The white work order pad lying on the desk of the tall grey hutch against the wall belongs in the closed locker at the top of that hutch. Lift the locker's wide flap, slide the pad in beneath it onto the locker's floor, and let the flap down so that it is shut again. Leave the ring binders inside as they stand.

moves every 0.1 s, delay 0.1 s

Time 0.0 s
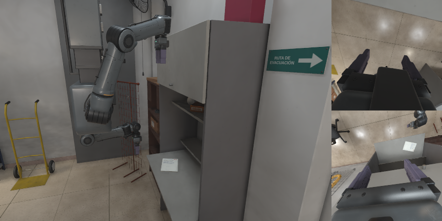C516 R494510524500600500471500596094e454484456 L441688597500600500529500404094e359642559

hold
B500502500
B499509500
B498518500
B497527500
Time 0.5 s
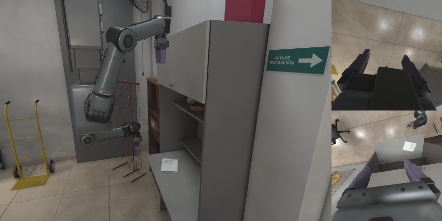C516 R493510526500600500472500596094e453484457 L440688599500600500529500404094e358642560

B496535500
B496542499
B495549499
B494555500
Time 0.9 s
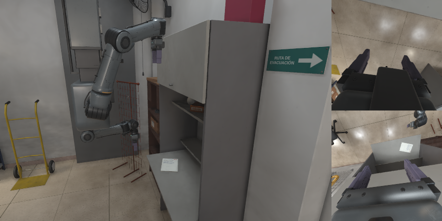C516 R487510542500600500472500596094e448484471 L434688614500600500528500404094e353642574

B494559500
B493563499
B493566499
B493567500
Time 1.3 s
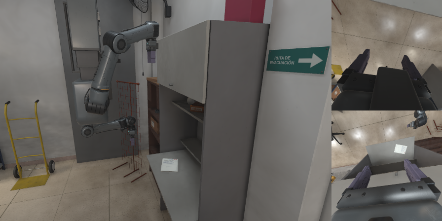C516 R476510567500600500472500596094e437484495 L423688639500600500528500404094e343642599

B493567500
B493567499
B493565499
B494562499
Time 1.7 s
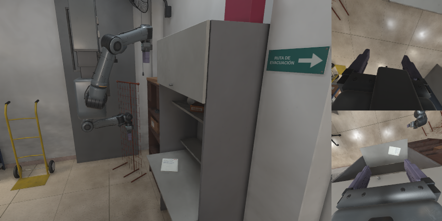C516 R465510595500600500472500596094e426484523 L412688668500600500528500404094e331642627

B494557500
B494552500
B495546500
B496539499
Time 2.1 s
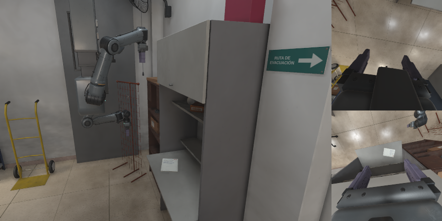C516 R455510618500600500472500596094e416484547 L402688691500600500528500404094e321642651

B497531499
B498523500
B498515500
hold
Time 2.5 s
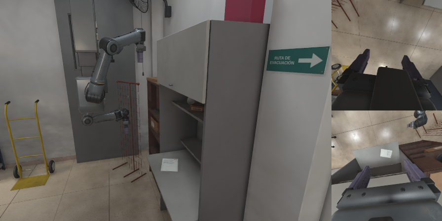C516 R450510630500600500472500596094e410484562 L397688703500600500528500404094e315642666

hold
hold
hold
hold
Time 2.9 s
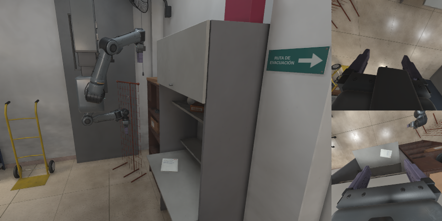C516 R450510630500600500472500596094e410484562 L398688703500600500528500404094e315642666

hold
R499504497501501503495 L504499503502500498500
R498508493502502506491e510504488 L510498506504500495500
R497514488503503510500e520509479 L517497511506500491500
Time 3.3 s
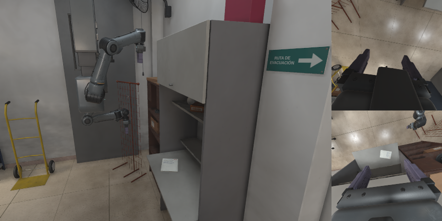C516 R450511629497600501473498596094e410484561 L399688704502600502528501404094e315642666

R496520484504504514486e524512472 L523496515509500488500
R495523481505504516500e526516468 L527495518510500486500
R494524481505504517495e525518467 L528494519511500485500
R494524480505505518500 L529494518511500484500
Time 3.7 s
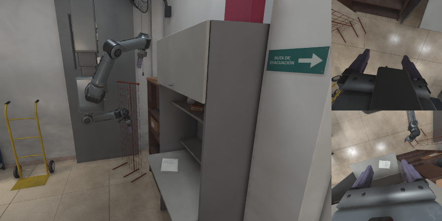C516 R447521621473596509482485597075e422491546 L411686712524596518529510405094e312642675

R495523480505505518495 L528493519511500484495
R495523480505505517500 L527492516510500484500
R496523481505505517495 L526490514510501484490
R496522481505505518500 L523487508507501483500
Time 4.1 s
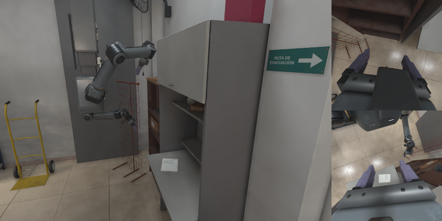C516 R445532612450584520495474596065e429500531 L423682719546583532532518407089e308638694

R496522480505505518496 L521483503505502482489
R495522480505505517500 L519481498504502482500
R496522481505505517495 L518480497504502482495
R497522480505504517500 L518479496504503481500
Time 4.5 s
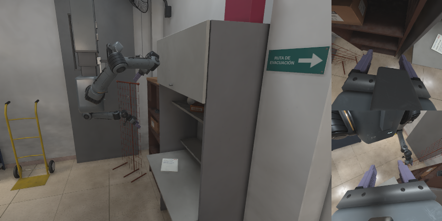C516 R443541604433568529509468594056e433509520 L431675720565568535534516407073e306637694

R497521480505504518495 L517479496503503481494
R497521480505505518500 L517478497503503481500
R497521480505505517495 L517478497504503482494
R498521480505505517500 L516479496503502482500
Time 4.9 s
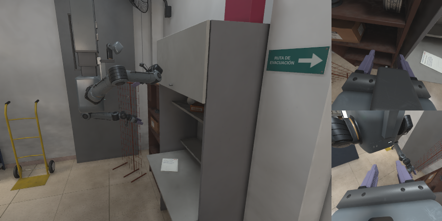C516 R442550595420545540525465590046e436526507 L439665718582545535534511406061e304636693

R498521481505505517500 L516479496503502481495
R499522482504505517500 L516478496504503481500
R502523484504505517500 L516478496504503482494
R508528490503505517500 L515477496503503482500
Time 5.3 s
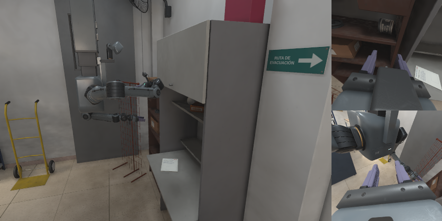C516 R441560587415520548541467585046e434545496 L446656716593518533532506406050e305637692

R514532497501505517497 L514478496503503482495
R519535504500505516497e503532499 L514478496503502482500
R523538508500505516500e505531503 L514479496503502482500
R525538509499505516500e507533507 L512482496503502485500
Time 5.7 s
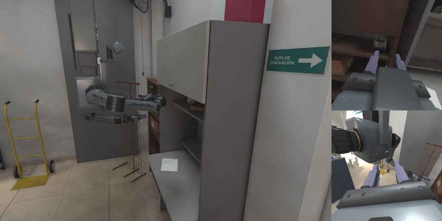C516 R448574587417497555554478581043e433562493 L453646714595490530530502405045e310640691

R524538509498505516500e507536510 L509486497502502488500
R524539509498506515500 L505491498501501493500
R525540510499506516500 L502496499501501497500
R526541511499506517500 L501499500
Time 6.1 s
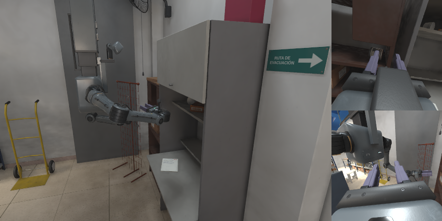C516 R459591591424479562564494576043e436578497 L456640713593475527528500404045e316642691

R526542511499506517500 L500500501500500499500
R526541510498505517500
R527541509498505517500 L500500500
R525539510499507516500
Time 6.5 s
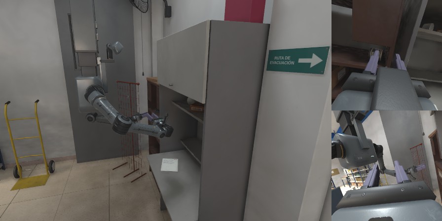C516 R473612595440460569570515570043e437602509 L456640713593474527528500404045e316642691

R522536511499508516500
R519531512498509516500
R516526512497510515500
R513522512497511514500
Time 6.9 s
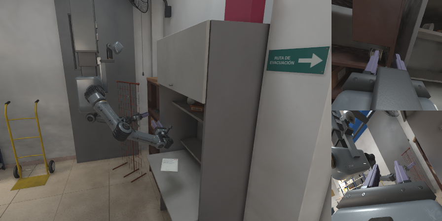C516 R481625600458450576572532561043e434613516 L456640713593474527528500404045e316642691

R511521512497512514500
R511521512497512514500
R512521512497512514500
R512521512497513514500
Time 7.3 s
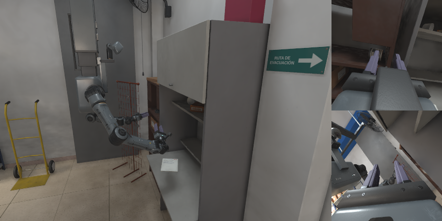C516 R486635605483447583573550546043e427621518 L456640713593474527528500404045e316642691

R511522511497513514500
R511522510497512514500
R512522511497512514500
R512522510497512514500
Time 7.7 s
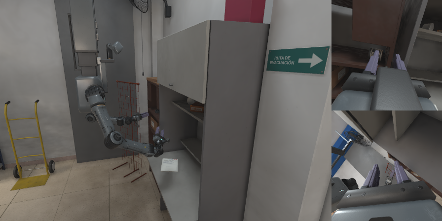C516 R492646610514451586566569528043e416630521 L456640713593474527528500404045e316642691

R511523510497512515500
R511523510497512514500
R511523510497512514500
R511523509497513514500
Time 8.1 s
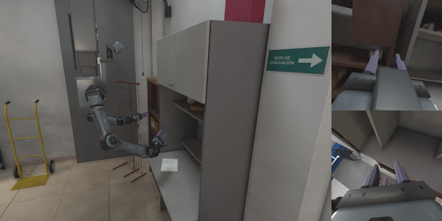C516 R496655614536459584555582516043e410634524 L456640713593474527528500404045e316642691

R511524509497513514500
R511524509497512514500e483512515
R511524509497512514500
R510524509497512514500
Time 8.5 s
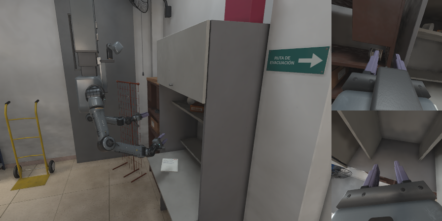C516 R502665618559473576538593503043e403640529 L456640713593474527528500404045e316642691

R510524509497512515500
R509524508497512515500
R509524508497512514500
R509525508497512514500
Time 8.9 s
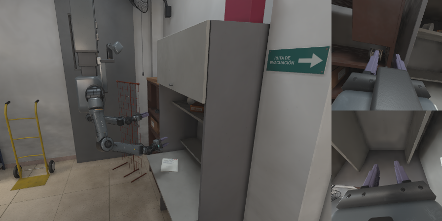C516 R506676622576492564516599494043e397644537 L456640713593474527528500404045e316642691

R509525508497512514500
R509525508497512514500
R509525508497513514500
R508524508497513514500
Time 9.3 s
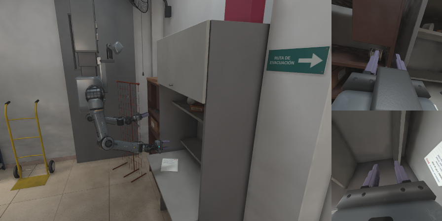C516 R510688626586512549493599489043e395646548 L456640713593474527528500404045e316642691

R507524508497512515500
R507525507497512515500
R508525507497512514500
R507524507497512514500
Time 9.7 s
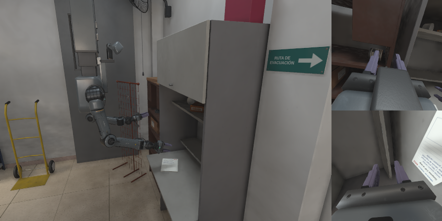C516 R513699629589533531469594488043e396647562 L456640713593474527528500404045e316642691

R506522507497511513500
R504518505497509510500
R502512503498506507500
R501506502499503504500
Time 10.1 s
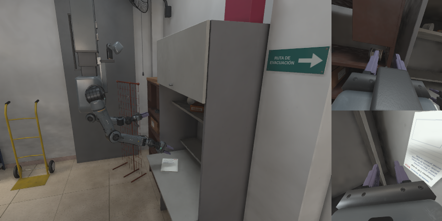C516 R516707632585549517452587491043e401644576 L456640713593474527528500404045e316642691

hold
R500500500
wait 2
R500503500e499503501 L500503500
R500510500e499510501 L500510500e500510502
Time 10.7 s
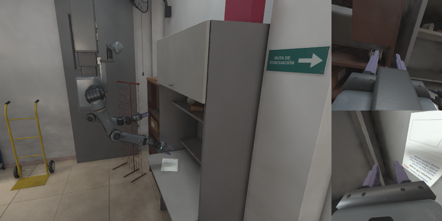C516 R516708632585551515450586491043e402643578 L456640713593474527528500404045e316642691

R500518500e500517501 L500518500e500517502
R500523500e502520501 L500523500e500520500
R500524500e502519502 L500524500e500521499
R501522500e501519501 L500523500e500520500
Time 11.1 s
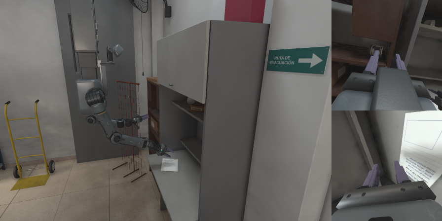C516 R516716632585551515450586491043e402650579 L456648713593474527528500404045e317649691

R500517500e499520499 L500517500e499520501
R500509500e497517497 L500508500e499515501
L500502500
hold
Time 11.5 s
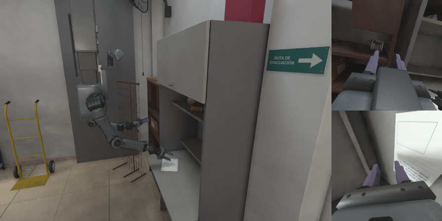C516 R516723632585551515450586491043e402658579 L456655713593474527528500404045e316657691

hold
hold
R500506500
R500513500500500501500
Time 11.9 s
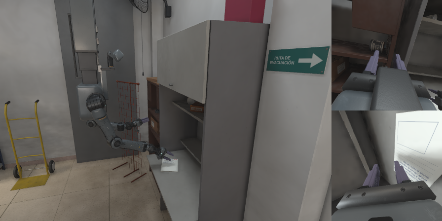C516 R516723632585551515450586491043e402658579 L456655713593474527528500404045e316657691

R501519500
R502522500
R501520501
R499516501
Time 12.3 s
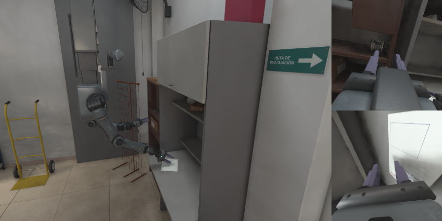C516 R516731632584552515449586491043e407656582 L456655713593474527528500404045e316657691

R495511499
R490507497500498501503
R479508494500495501503
R467508491500492502503
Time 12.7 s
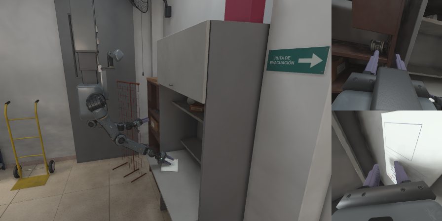C516 R516734632585551516450586491042e408655583 L457655713593474527528500404045e317657691

R459508488499491502500
R455508488499490502500
R455508489499489503500
R455508489499489503500
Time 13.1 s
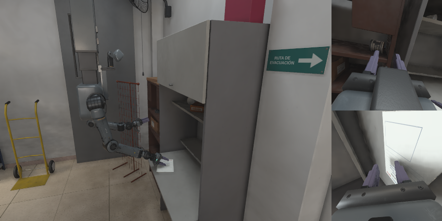C516 R500734628582550529453587484044e391662564 L456655713593474527528500404045e316657691

R455508489499489502500
R456508490499489502500
R465508491499492503500
R475508494499494503500
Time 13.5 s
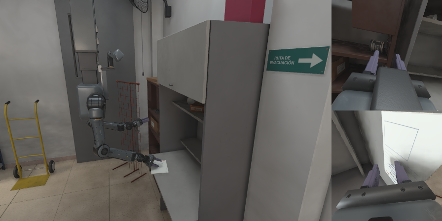C516 R484734624577550541456587477044e381663550 L456655713593474527528500404045e316657691

R483508497
hold
hold
hold
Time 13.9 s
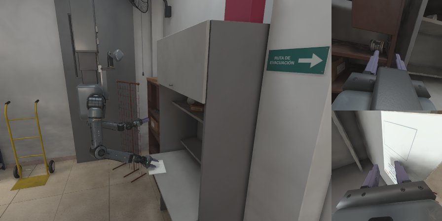C516 R481734624575550543457587475044e380663548 L457655713593474527528500404045e317657691

R490508498
R488508497
R484508496
R483508495
R486505496
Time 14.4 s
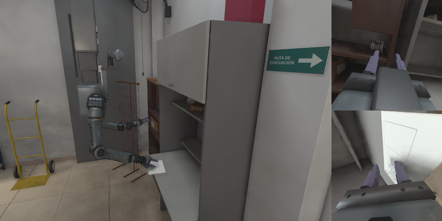C516 R479734623575550544457587475044e378662546 L457655713593474527528500404045e316657691

R489501497
R489496495500500501500
R487491493502500498500e484497490
R480491487504500494500e477495486
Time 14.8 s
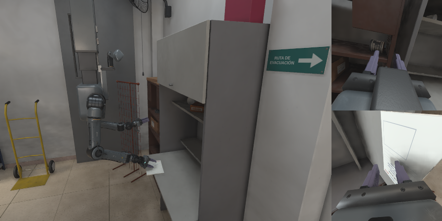C516 R475734622574551544456586475045e376662544 L456655713593474527528500404045e316657691

R470495481505500491500
R464498478506500489500
R465499479506500489500
R474500484505500492500
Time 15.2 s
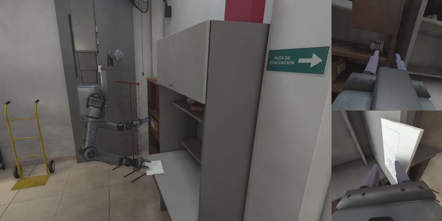C516 R463731614580538547467592481045e365659538 L456655713593474527528500404045e316657691

R484500490503500494500
R493500495
R498500499501500499500
R500500500
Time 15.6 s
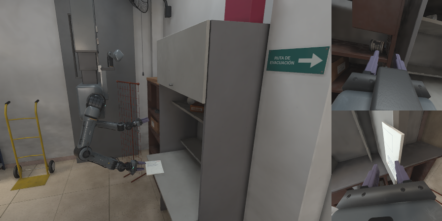C516 R455731609583528548476596486045e360657535 L456655713593474527528500404045e316657691

hold
R500501500
R500505500501500498500
R499509500503500494500
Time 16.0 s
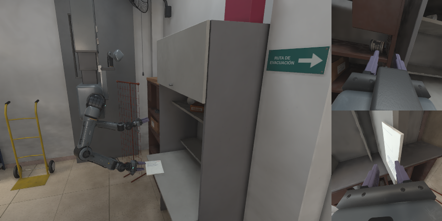C516 R455731609583527549476596487045e360657535 L456655713593474527528500404045e316657691

R498515499506500490500
R498520499507500488492
R501520501507500488500
R506516504506500490485
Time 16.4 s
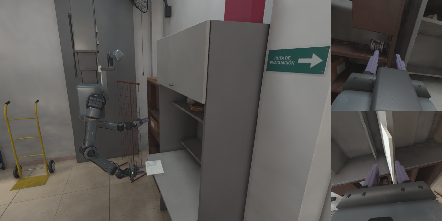C516 R454738608586510550492600495045e364661544 L456655713593474527528500404045e316657691

R514509509504500494500
R520504513
R521502512
R518501510
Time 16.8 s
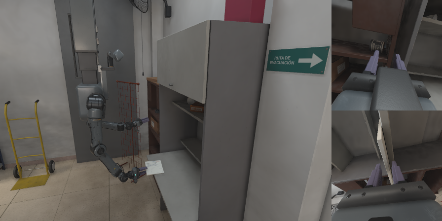C516 R461742613586500551500600501030e376663559 L456655713593474527528500404045e316657691

R513501507
R508501504
hold
hold
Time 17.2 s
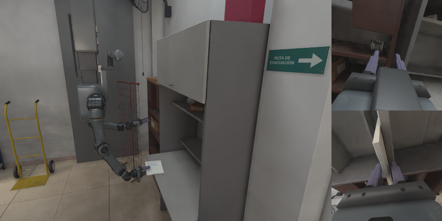C516 R466742616586500551499600500030e382663563 L456655713593474527528500404045e316657691

R500500500500500500470
hold
hold
hold
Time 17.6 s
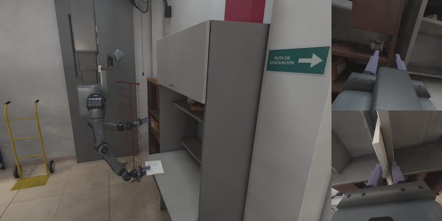C516 R466742616586501551499600500023e382663563 L456655713593474527528500404045e316657691

hold
hold
R500499500
R499494500501500499500
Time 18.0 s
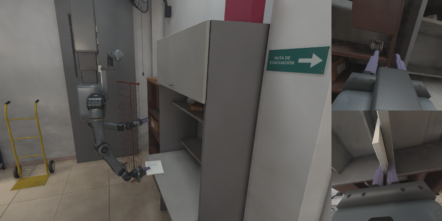C516 R466742616586501551499600500012e382663563 L456655713593474527528500404045e316657691

R497488499501500497500
R495481497502500495500
R495475496503500494500
R495478497503500495500
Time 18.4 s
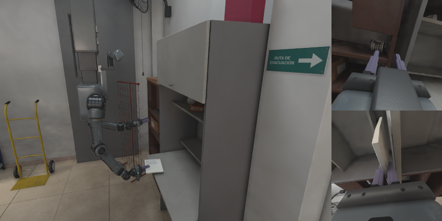C516 R465736615586495550504600502012e378663559 L456655713593474527528500404045e316657691

R497484498503500496500
R499491499
R500497500
hold
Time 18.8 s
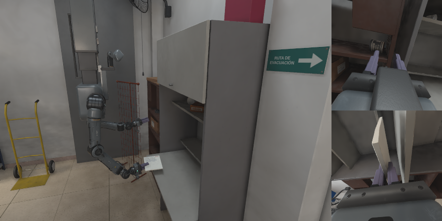C516 R463730614586490550508600505012e373663555 L456655713593474527528500404045e316657691

hold
B500499500
B499496500
B496490500
B493482500
B491474500
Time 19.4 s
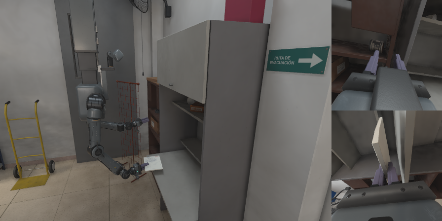C516 R463730613586490550508600505012e373663553 L456655711593474527528500404045e316657689

B489468500
B486462500
B484456500
B482450500
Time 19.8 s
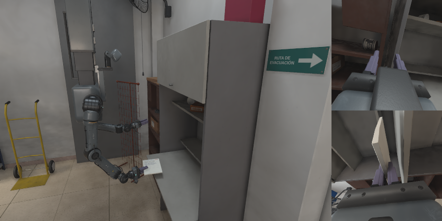C516 R462730595586490550508600505012e372663533 L455655694593474527528500404045e315657669

B480446500
B479442500
B478439500
B477437501
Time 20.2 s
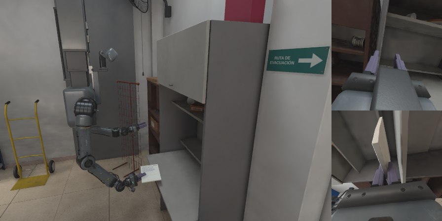C516 R461730572586490550508600505012e371663513 L453655671593474527528500404045e314657649

B477436501
B477435500
B477435500
B477436500
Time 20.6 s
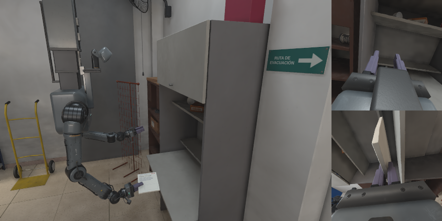C516 R459730542586490550508600505012e369663482 L451655641593474527528500404045e312657619

B477438500
B478441500
B480444500
B482448500
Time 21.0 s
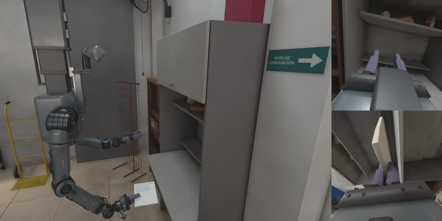C516 R457730512586490550508600505012e367663453 L449655611593474527528500404045e310657589

B483453500
B485459500
B487465500
B490472500
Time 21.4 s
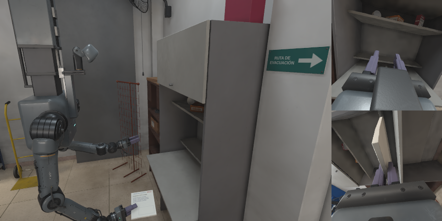C516 R455730489586490550508600505012e366663430 L448655588593474527528500404045e308657566

B492478500
B495485500
B497493500
hold
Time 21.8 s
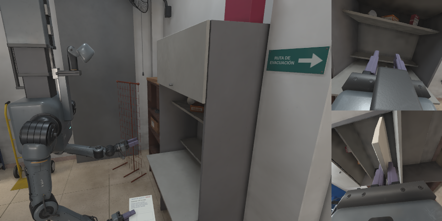C516 R455730478586490550508600505012e365663419 L447655577593474527528500404045e308657556

hold
hold
hold
hold
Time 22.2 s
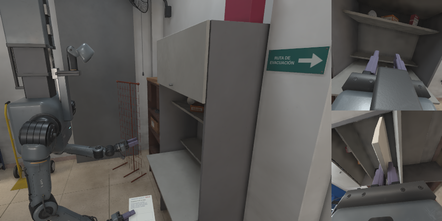C516 R454730479586490550508600505012e365663419 L447655577593474527528500404045e308657555

hold
R501499501 L501499500
R503492501 L504493500501500498500
R505483503 L508484500502500495500
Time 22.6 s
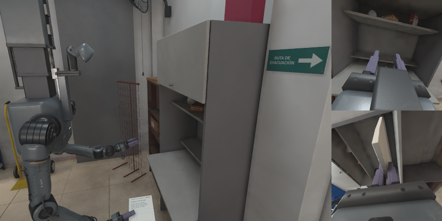C516 R455730478586490550508600505012e365663419 L447655577593474527528500404045e308657555

R510471505500499499500 L515471500503500491500
R514460507501499499500 L520460500504501487500
R517453508501499499500 L524454500505501485500
R516451509501499498500 L524452500506500485500
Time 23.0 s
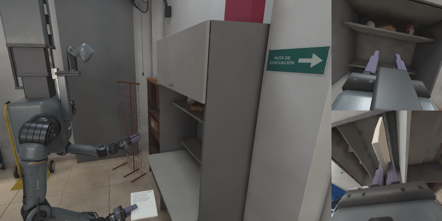C516 R459718481585490551508600505012e362662411 L453643577588460525527500404045e315659556

R516450509501499498500 L524450500506500485500
R517450509501498499500 L524451500505501484500
R518450509 L524451500505501484500
R518450509501499498500 L524451499506500485500
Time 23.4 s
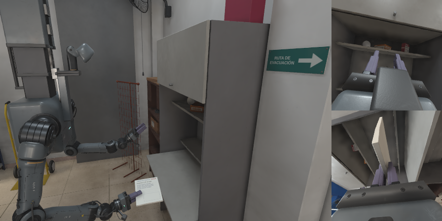C516 R466696485584489553509599506012e362660402 L464621577576439520527502404045e333662558

R517450509501499498500 L523452499506500485500
R517450509 L523452500505501485500
R517450509501499499500 L523452500505501484500
R517450509 L523452500506500484500
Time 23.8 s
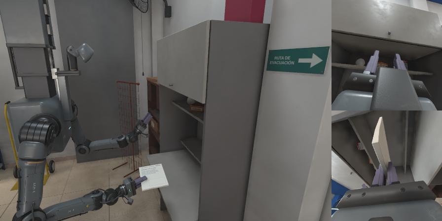C516 R474674489584488554510599507012e366659398 L475599577560421514527504404045e354660560

R517451509501499499500 L523453500506500485500
R517451509501498498500e516501504 L522453499505500485500
R517451509 L522453499505500485500
R517450509501499499500 L522455499506501485500
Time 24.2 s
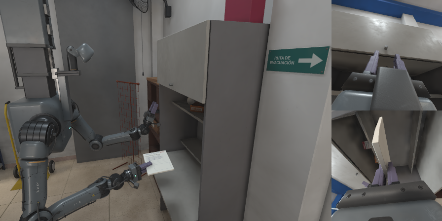C516 R481652493582486555511599508012e373660398 L485578577538408506528505404045e377650562

R517450509501499499500 L519461500505501487500
R517451509501499499500 L515469500503500490500
R516451508501499499500 L509482500502500495500
R516451509500499499500 L504493500501500498500
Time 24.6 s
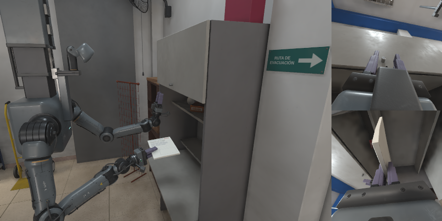C516 R489630497581485556512599509012e384660402 L493561577519402499529507404045e396635562

R516451509500498499500 L501499500
R517450508
R517450508501499499500
R516451510501499498500
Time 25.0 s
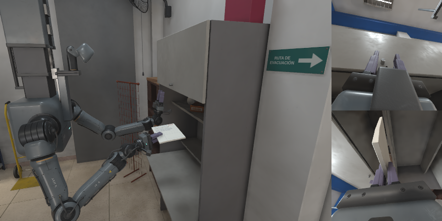C516 R497605501580484558513599509012e403656410 L494559576517401498529507404045e399633562

R516453509
R515456507501499499500
R511467505
R507480504
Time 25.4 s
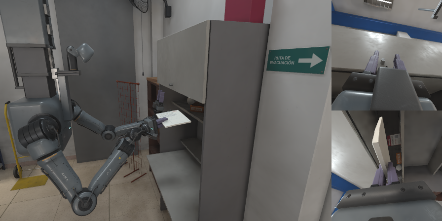C516 R503587504579483559514599510012e414651416 L494559576517401498529507404045e398633562

R503491502
hold
hold
L504496502500500500496
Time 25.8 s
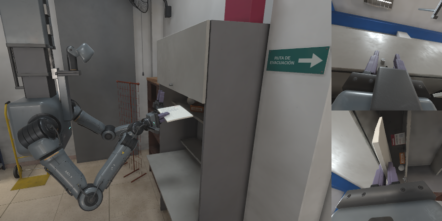C516 R505582505579483559514598510012e419649418 L494559576517401498529507404045e398633562

R500499500 L510491504500500500493
L517485505
L522482506500500500496
L523480507
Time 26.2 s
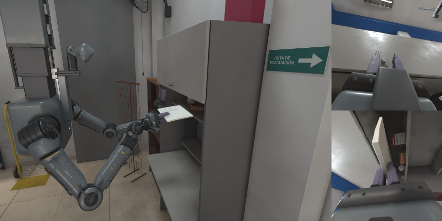C516 R505582505579483559514598511012e419649418 L498555578517401498529507404038e403628562

L522480507
L517482506
L511485503
L506489502
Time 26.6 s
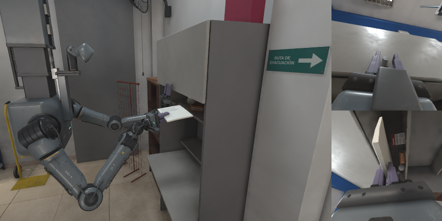C516 R505582505579482559514598511012e419649418 L507546581517401498529507404036e411614562

L503493501
L502497501
hold
hold
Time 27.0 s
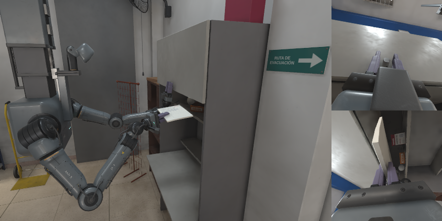C516 R505582505579483559514598511012e419649418 L509543581517401498529507404036e413610562

L500500500500500500464
hold
hold
hold
L500500500
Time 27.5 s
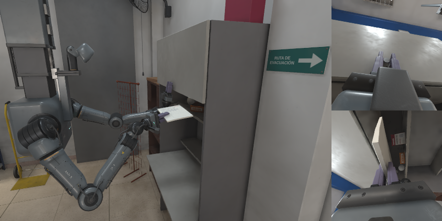C516 R505582505579483559514598511012e419649418 L509543581517401498529507404017e413610562

hold
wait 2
L497500499500500501500
L493499498499500503500
L485499496499500505500
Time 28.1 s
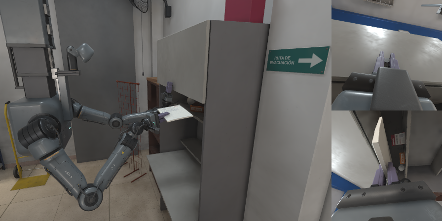C516 R505582505579482559514598511012e419649418 L509543581517402498529507404017e413611562

L477497493499500507500
L470495491498500508500
L466493490498500509500
L462491489498500509500
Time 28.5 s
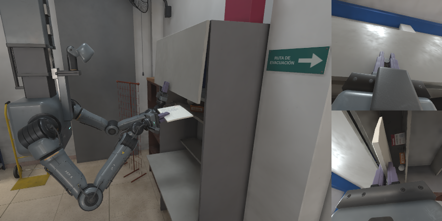C516 R505582505579482559514598510012e419649418 L502542579529404502528506404017e403627564

L460488488498500510500e467528514
L459486488498501510500
L460484488498501510500
L461481488498500510500
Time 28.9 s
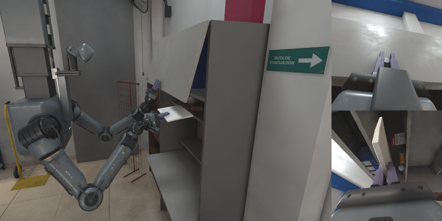C516 R505582505579482559514598511012e419649418 L486538574549413508527506404017e386642570

L461479488498500510500
L461477488498501510500
L463475488497501510500
L464473489497501510500
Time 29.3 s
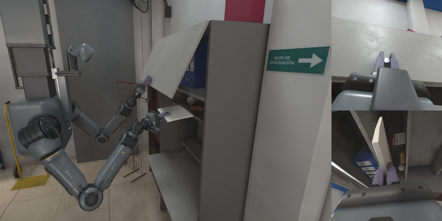C516 R505582505579482559514598511012e419649418 L473531570564424512526506404017e382644571

L465471489498501509500
L468471490498501508500
L470471490498501508500
L472471491498501508500
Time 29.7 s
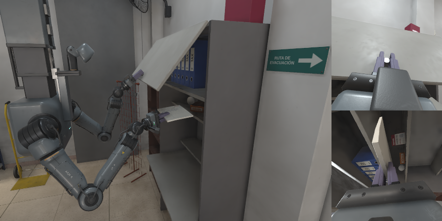C516 R505582505579482559514598511012e419649418 L459520566578440517525505403017e390637573

L474471492499501507500
L477472492499501505500
L480475493499501504500
L484480495499500502500
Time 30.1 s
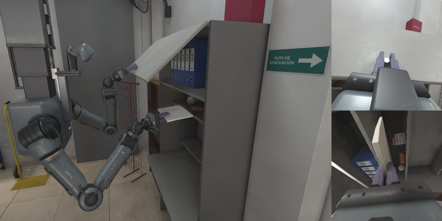C516 R505582505579482559514598511012e419649418 L452512564586452519524504403017e399626574

L488485496500500500500
L491490497501501499500
hold
hold
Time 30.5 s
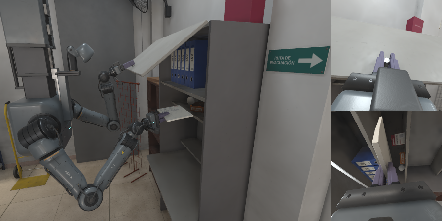C516 R505582505579482559514598511012e419649418 L449507563588457520524504403017e405619572

hold
R500493501
R501485501
R501472501
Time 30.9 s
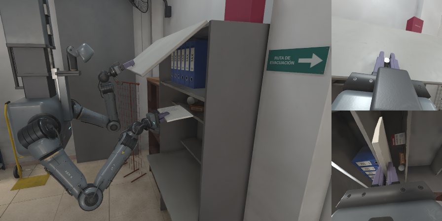C516 R505581505579483559514598510012e419648418 L449507563588457520524504403017e405620571

R501462501e520485513
R501455501e524480517
R502454502e526476517
R507458503e525475517
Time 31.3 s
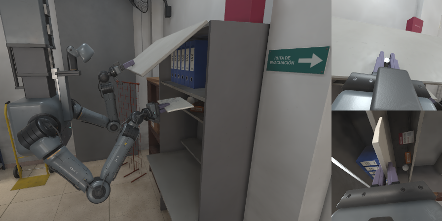C516 R506565506579483559514598510012e428642423 L449507563588457520524504403017e405620571

R514465505500499500500e522475517
R525477508e518476515
R534488511499500501500
R539496512499501502500
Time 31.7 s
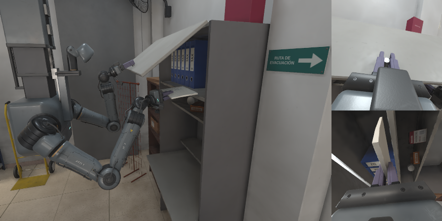C516 R513550508578483560513599510012e438631431 L449507563588457520524504403017e405620571

R539500512498500503500
R534503510497500504500
R528505508497500504500
R523506507496500505500
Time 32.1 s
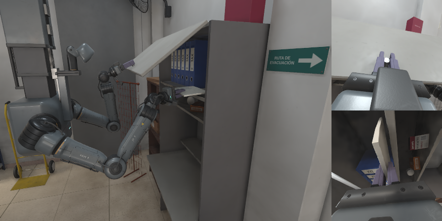C516 R529549513579489560508599507012e444621435 L449507563588457520524504403017e405620571

R519505506496500505500
R513503504497500504500
R508503503498501503528
R504502501
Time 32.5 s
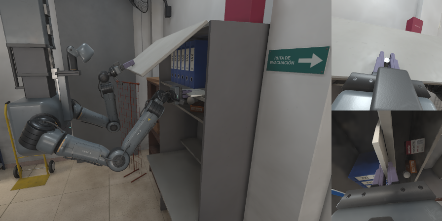C516 R538551516579498561501600501012e447614438 L449507563588456520524504403017e405620570

hold
hold
R500501500
hold
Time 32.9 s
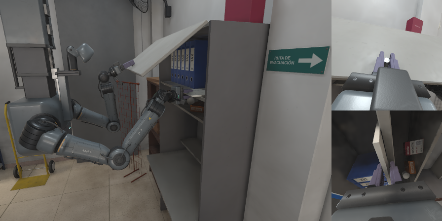C516 R539552516580500560500600500029e447613438 L449507563588456520524504403017e405620571

hold
hold
R495500500500504500500
R490500500500508500500
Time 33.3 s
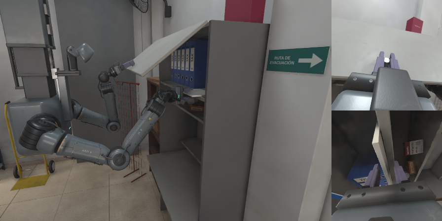C516 R539552516581500559500600500040e447613438 L449507563588456520524504403017e405620571

R483501501500513500500
R478502501500517500500
R476504501500518500500
R479506500500516500500
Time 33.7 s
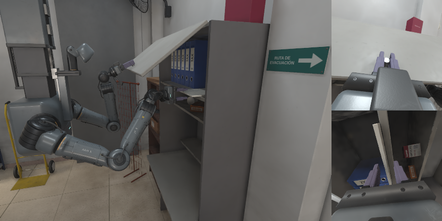C516 R530553516591500541500600500040e447614435 L449507563588456520524504403017e405620571

R488511499500510500500
R497513500500505500500
R507509503
R517503505
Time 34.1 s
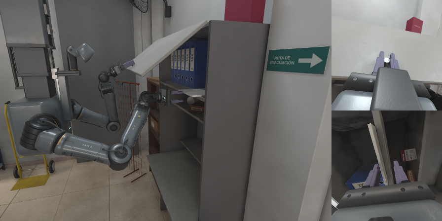C516 R527557516596500528500600500040e451607430 L449507563588456520524504403017e405620570

R523500508
R526499509
R527500508
R527500508
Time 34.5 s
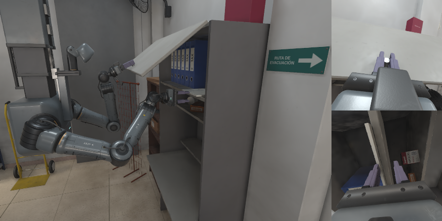C516 R539557519596500528500600500040e451605436 L449507563588456520524504403017e405620571

R525500508
R521500507
R505500502e499500506
R487500496
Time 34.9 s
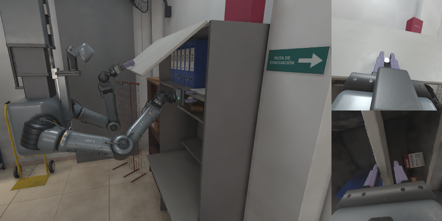C516 R547557522596500528500600500040e451602441 L449507563588456520524504403017e405620571

R471500492
R463498489
R467499490
R476499493
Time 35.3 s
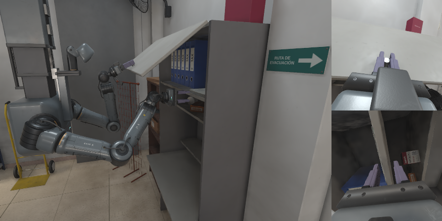C516 R534557518596500529500600500040e451606435 L449507563588456519524504403017e405620570

R488500497
R496500499
hold
hold
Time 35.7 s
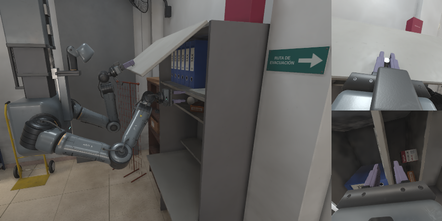C516 R529557517596500528500600500040e451607432 L449507563588456519524504403017e405620570

R497506499501499499500
R492513498501498498500
R485524495501496497500 L497498498501500497500
R480533493502495496500 L500502499502500495500
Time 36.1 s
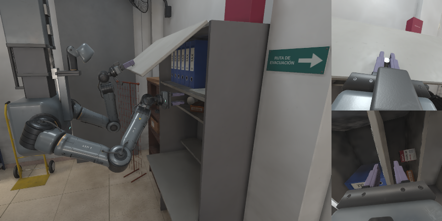C516 R527561516595498531502600501040e450610429 L449507563588456520524504403017e405620570

R476539492502494495500 L508512502503501492500e477524512
R475540491502494494500 L518525505504501489500e466539508
R476539491502494494500 L526533507504500487500e461543501
R478536492502494494500 L532535509505500486500e463537498
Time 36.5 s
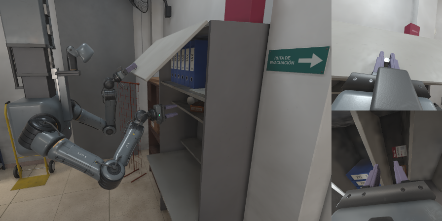C516 R516578512591489539510599504040e445619415 L453514565580442517524504403017e395629577

R483527494502496496500 L535534510505500486500
R489518497502497497500 L538532511505500487500
R496508499 L540529512505501487500
L542527512505501487500
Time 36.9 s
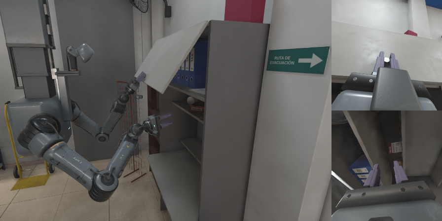C516 R509589509588483544515599508040e440626406 L467528569563424513526505403017e382642575

L543523513505500486500
L545520513505500486500
L546517514505500487500
L546514514505500487500
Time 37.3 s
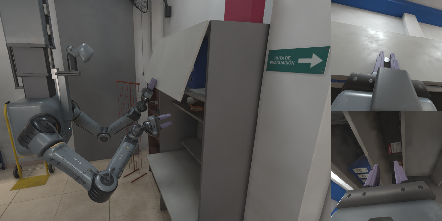C516 R509589509588483544515598508040e439626406 L487539575540409506527506404017e390638570

L544510513505500488500
L540507512504500490500
L533503510503500493500
L527501508502500495500
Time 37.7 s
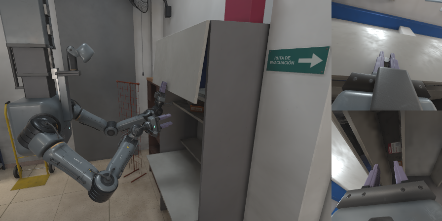C516 R509589509588483544515598508040e439626406 L501543579523403501528506404017e402627565

L522500507502500496500
L520499506502500497500
L516499505502500499500
L512498504501500500500
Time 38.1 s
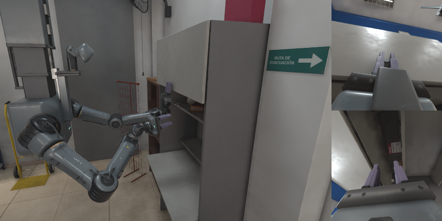C516 R509589509588483544515598508040e439626406 L508544581515401498529506404017e413611561

hold
hold
hold
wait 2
R503497501
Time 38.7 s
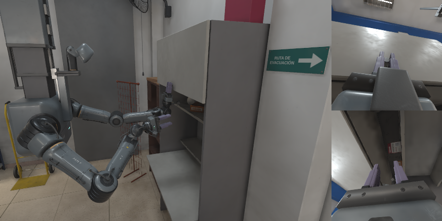C516 R509590509588483544515599508040e439626406 L509544581514401497529507404017e415606561

R504497501
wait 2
R502498501
hold
L508498502500500501533
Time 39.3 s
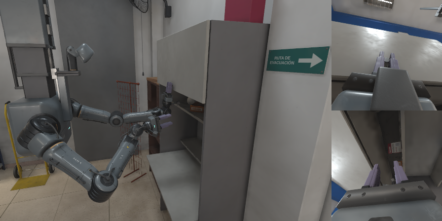C516 R509589509588483544515599508040e439626406 L509544581514401497529507404017e415606561

hold
hold
hold
hold
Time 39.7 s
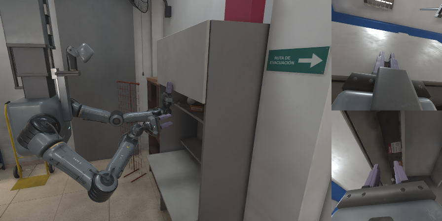C516 R509589509588483544515599508040e440626406 L509544581513401497529506404017e415605561

hold
L501499499500500501500
L501499499
L499501499
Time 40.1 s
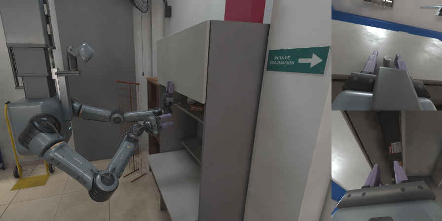C516 R510589510588483544515598508040e440626406 L511543582515401498529507404050e416603561

L495505499
R500500500 L489512497
L481518494
L475523493
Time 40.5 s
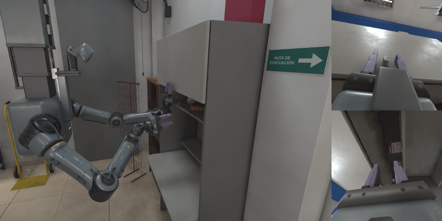C516 R510589510588483544515598508040e440626406 L508546581515401498529507404050e413610561

L472527492
L472527492
L474524492
L480519494
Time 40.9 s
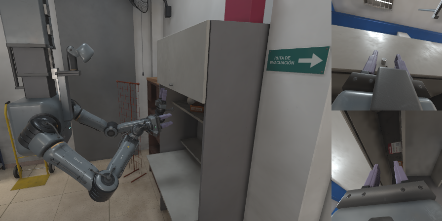C516 R510589510588483544515598508040e440626406 L495558577515401498529507404050e399632562

L487513496
L493507498
L497502499
hold
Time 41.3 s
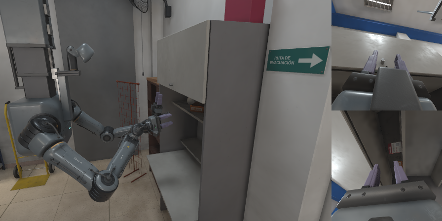C516 R510589510588483544515598508040e440626406 L490563576515401498529507404050e396636562

hold
hold
hold
hold
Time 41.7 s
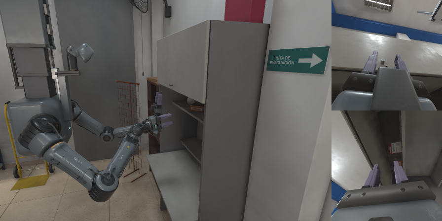C516 R510589510588483544515598508040e440626406 L490563576515401498529507404050e395636562

hold
hold
hold
hold
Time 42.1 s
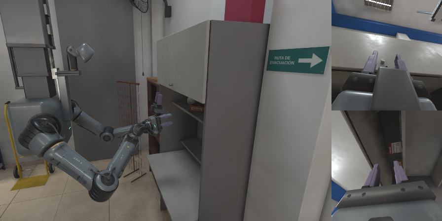C516 R510589510588483544515598508040e440626406 L490563576515401498529507404050e396636562

done
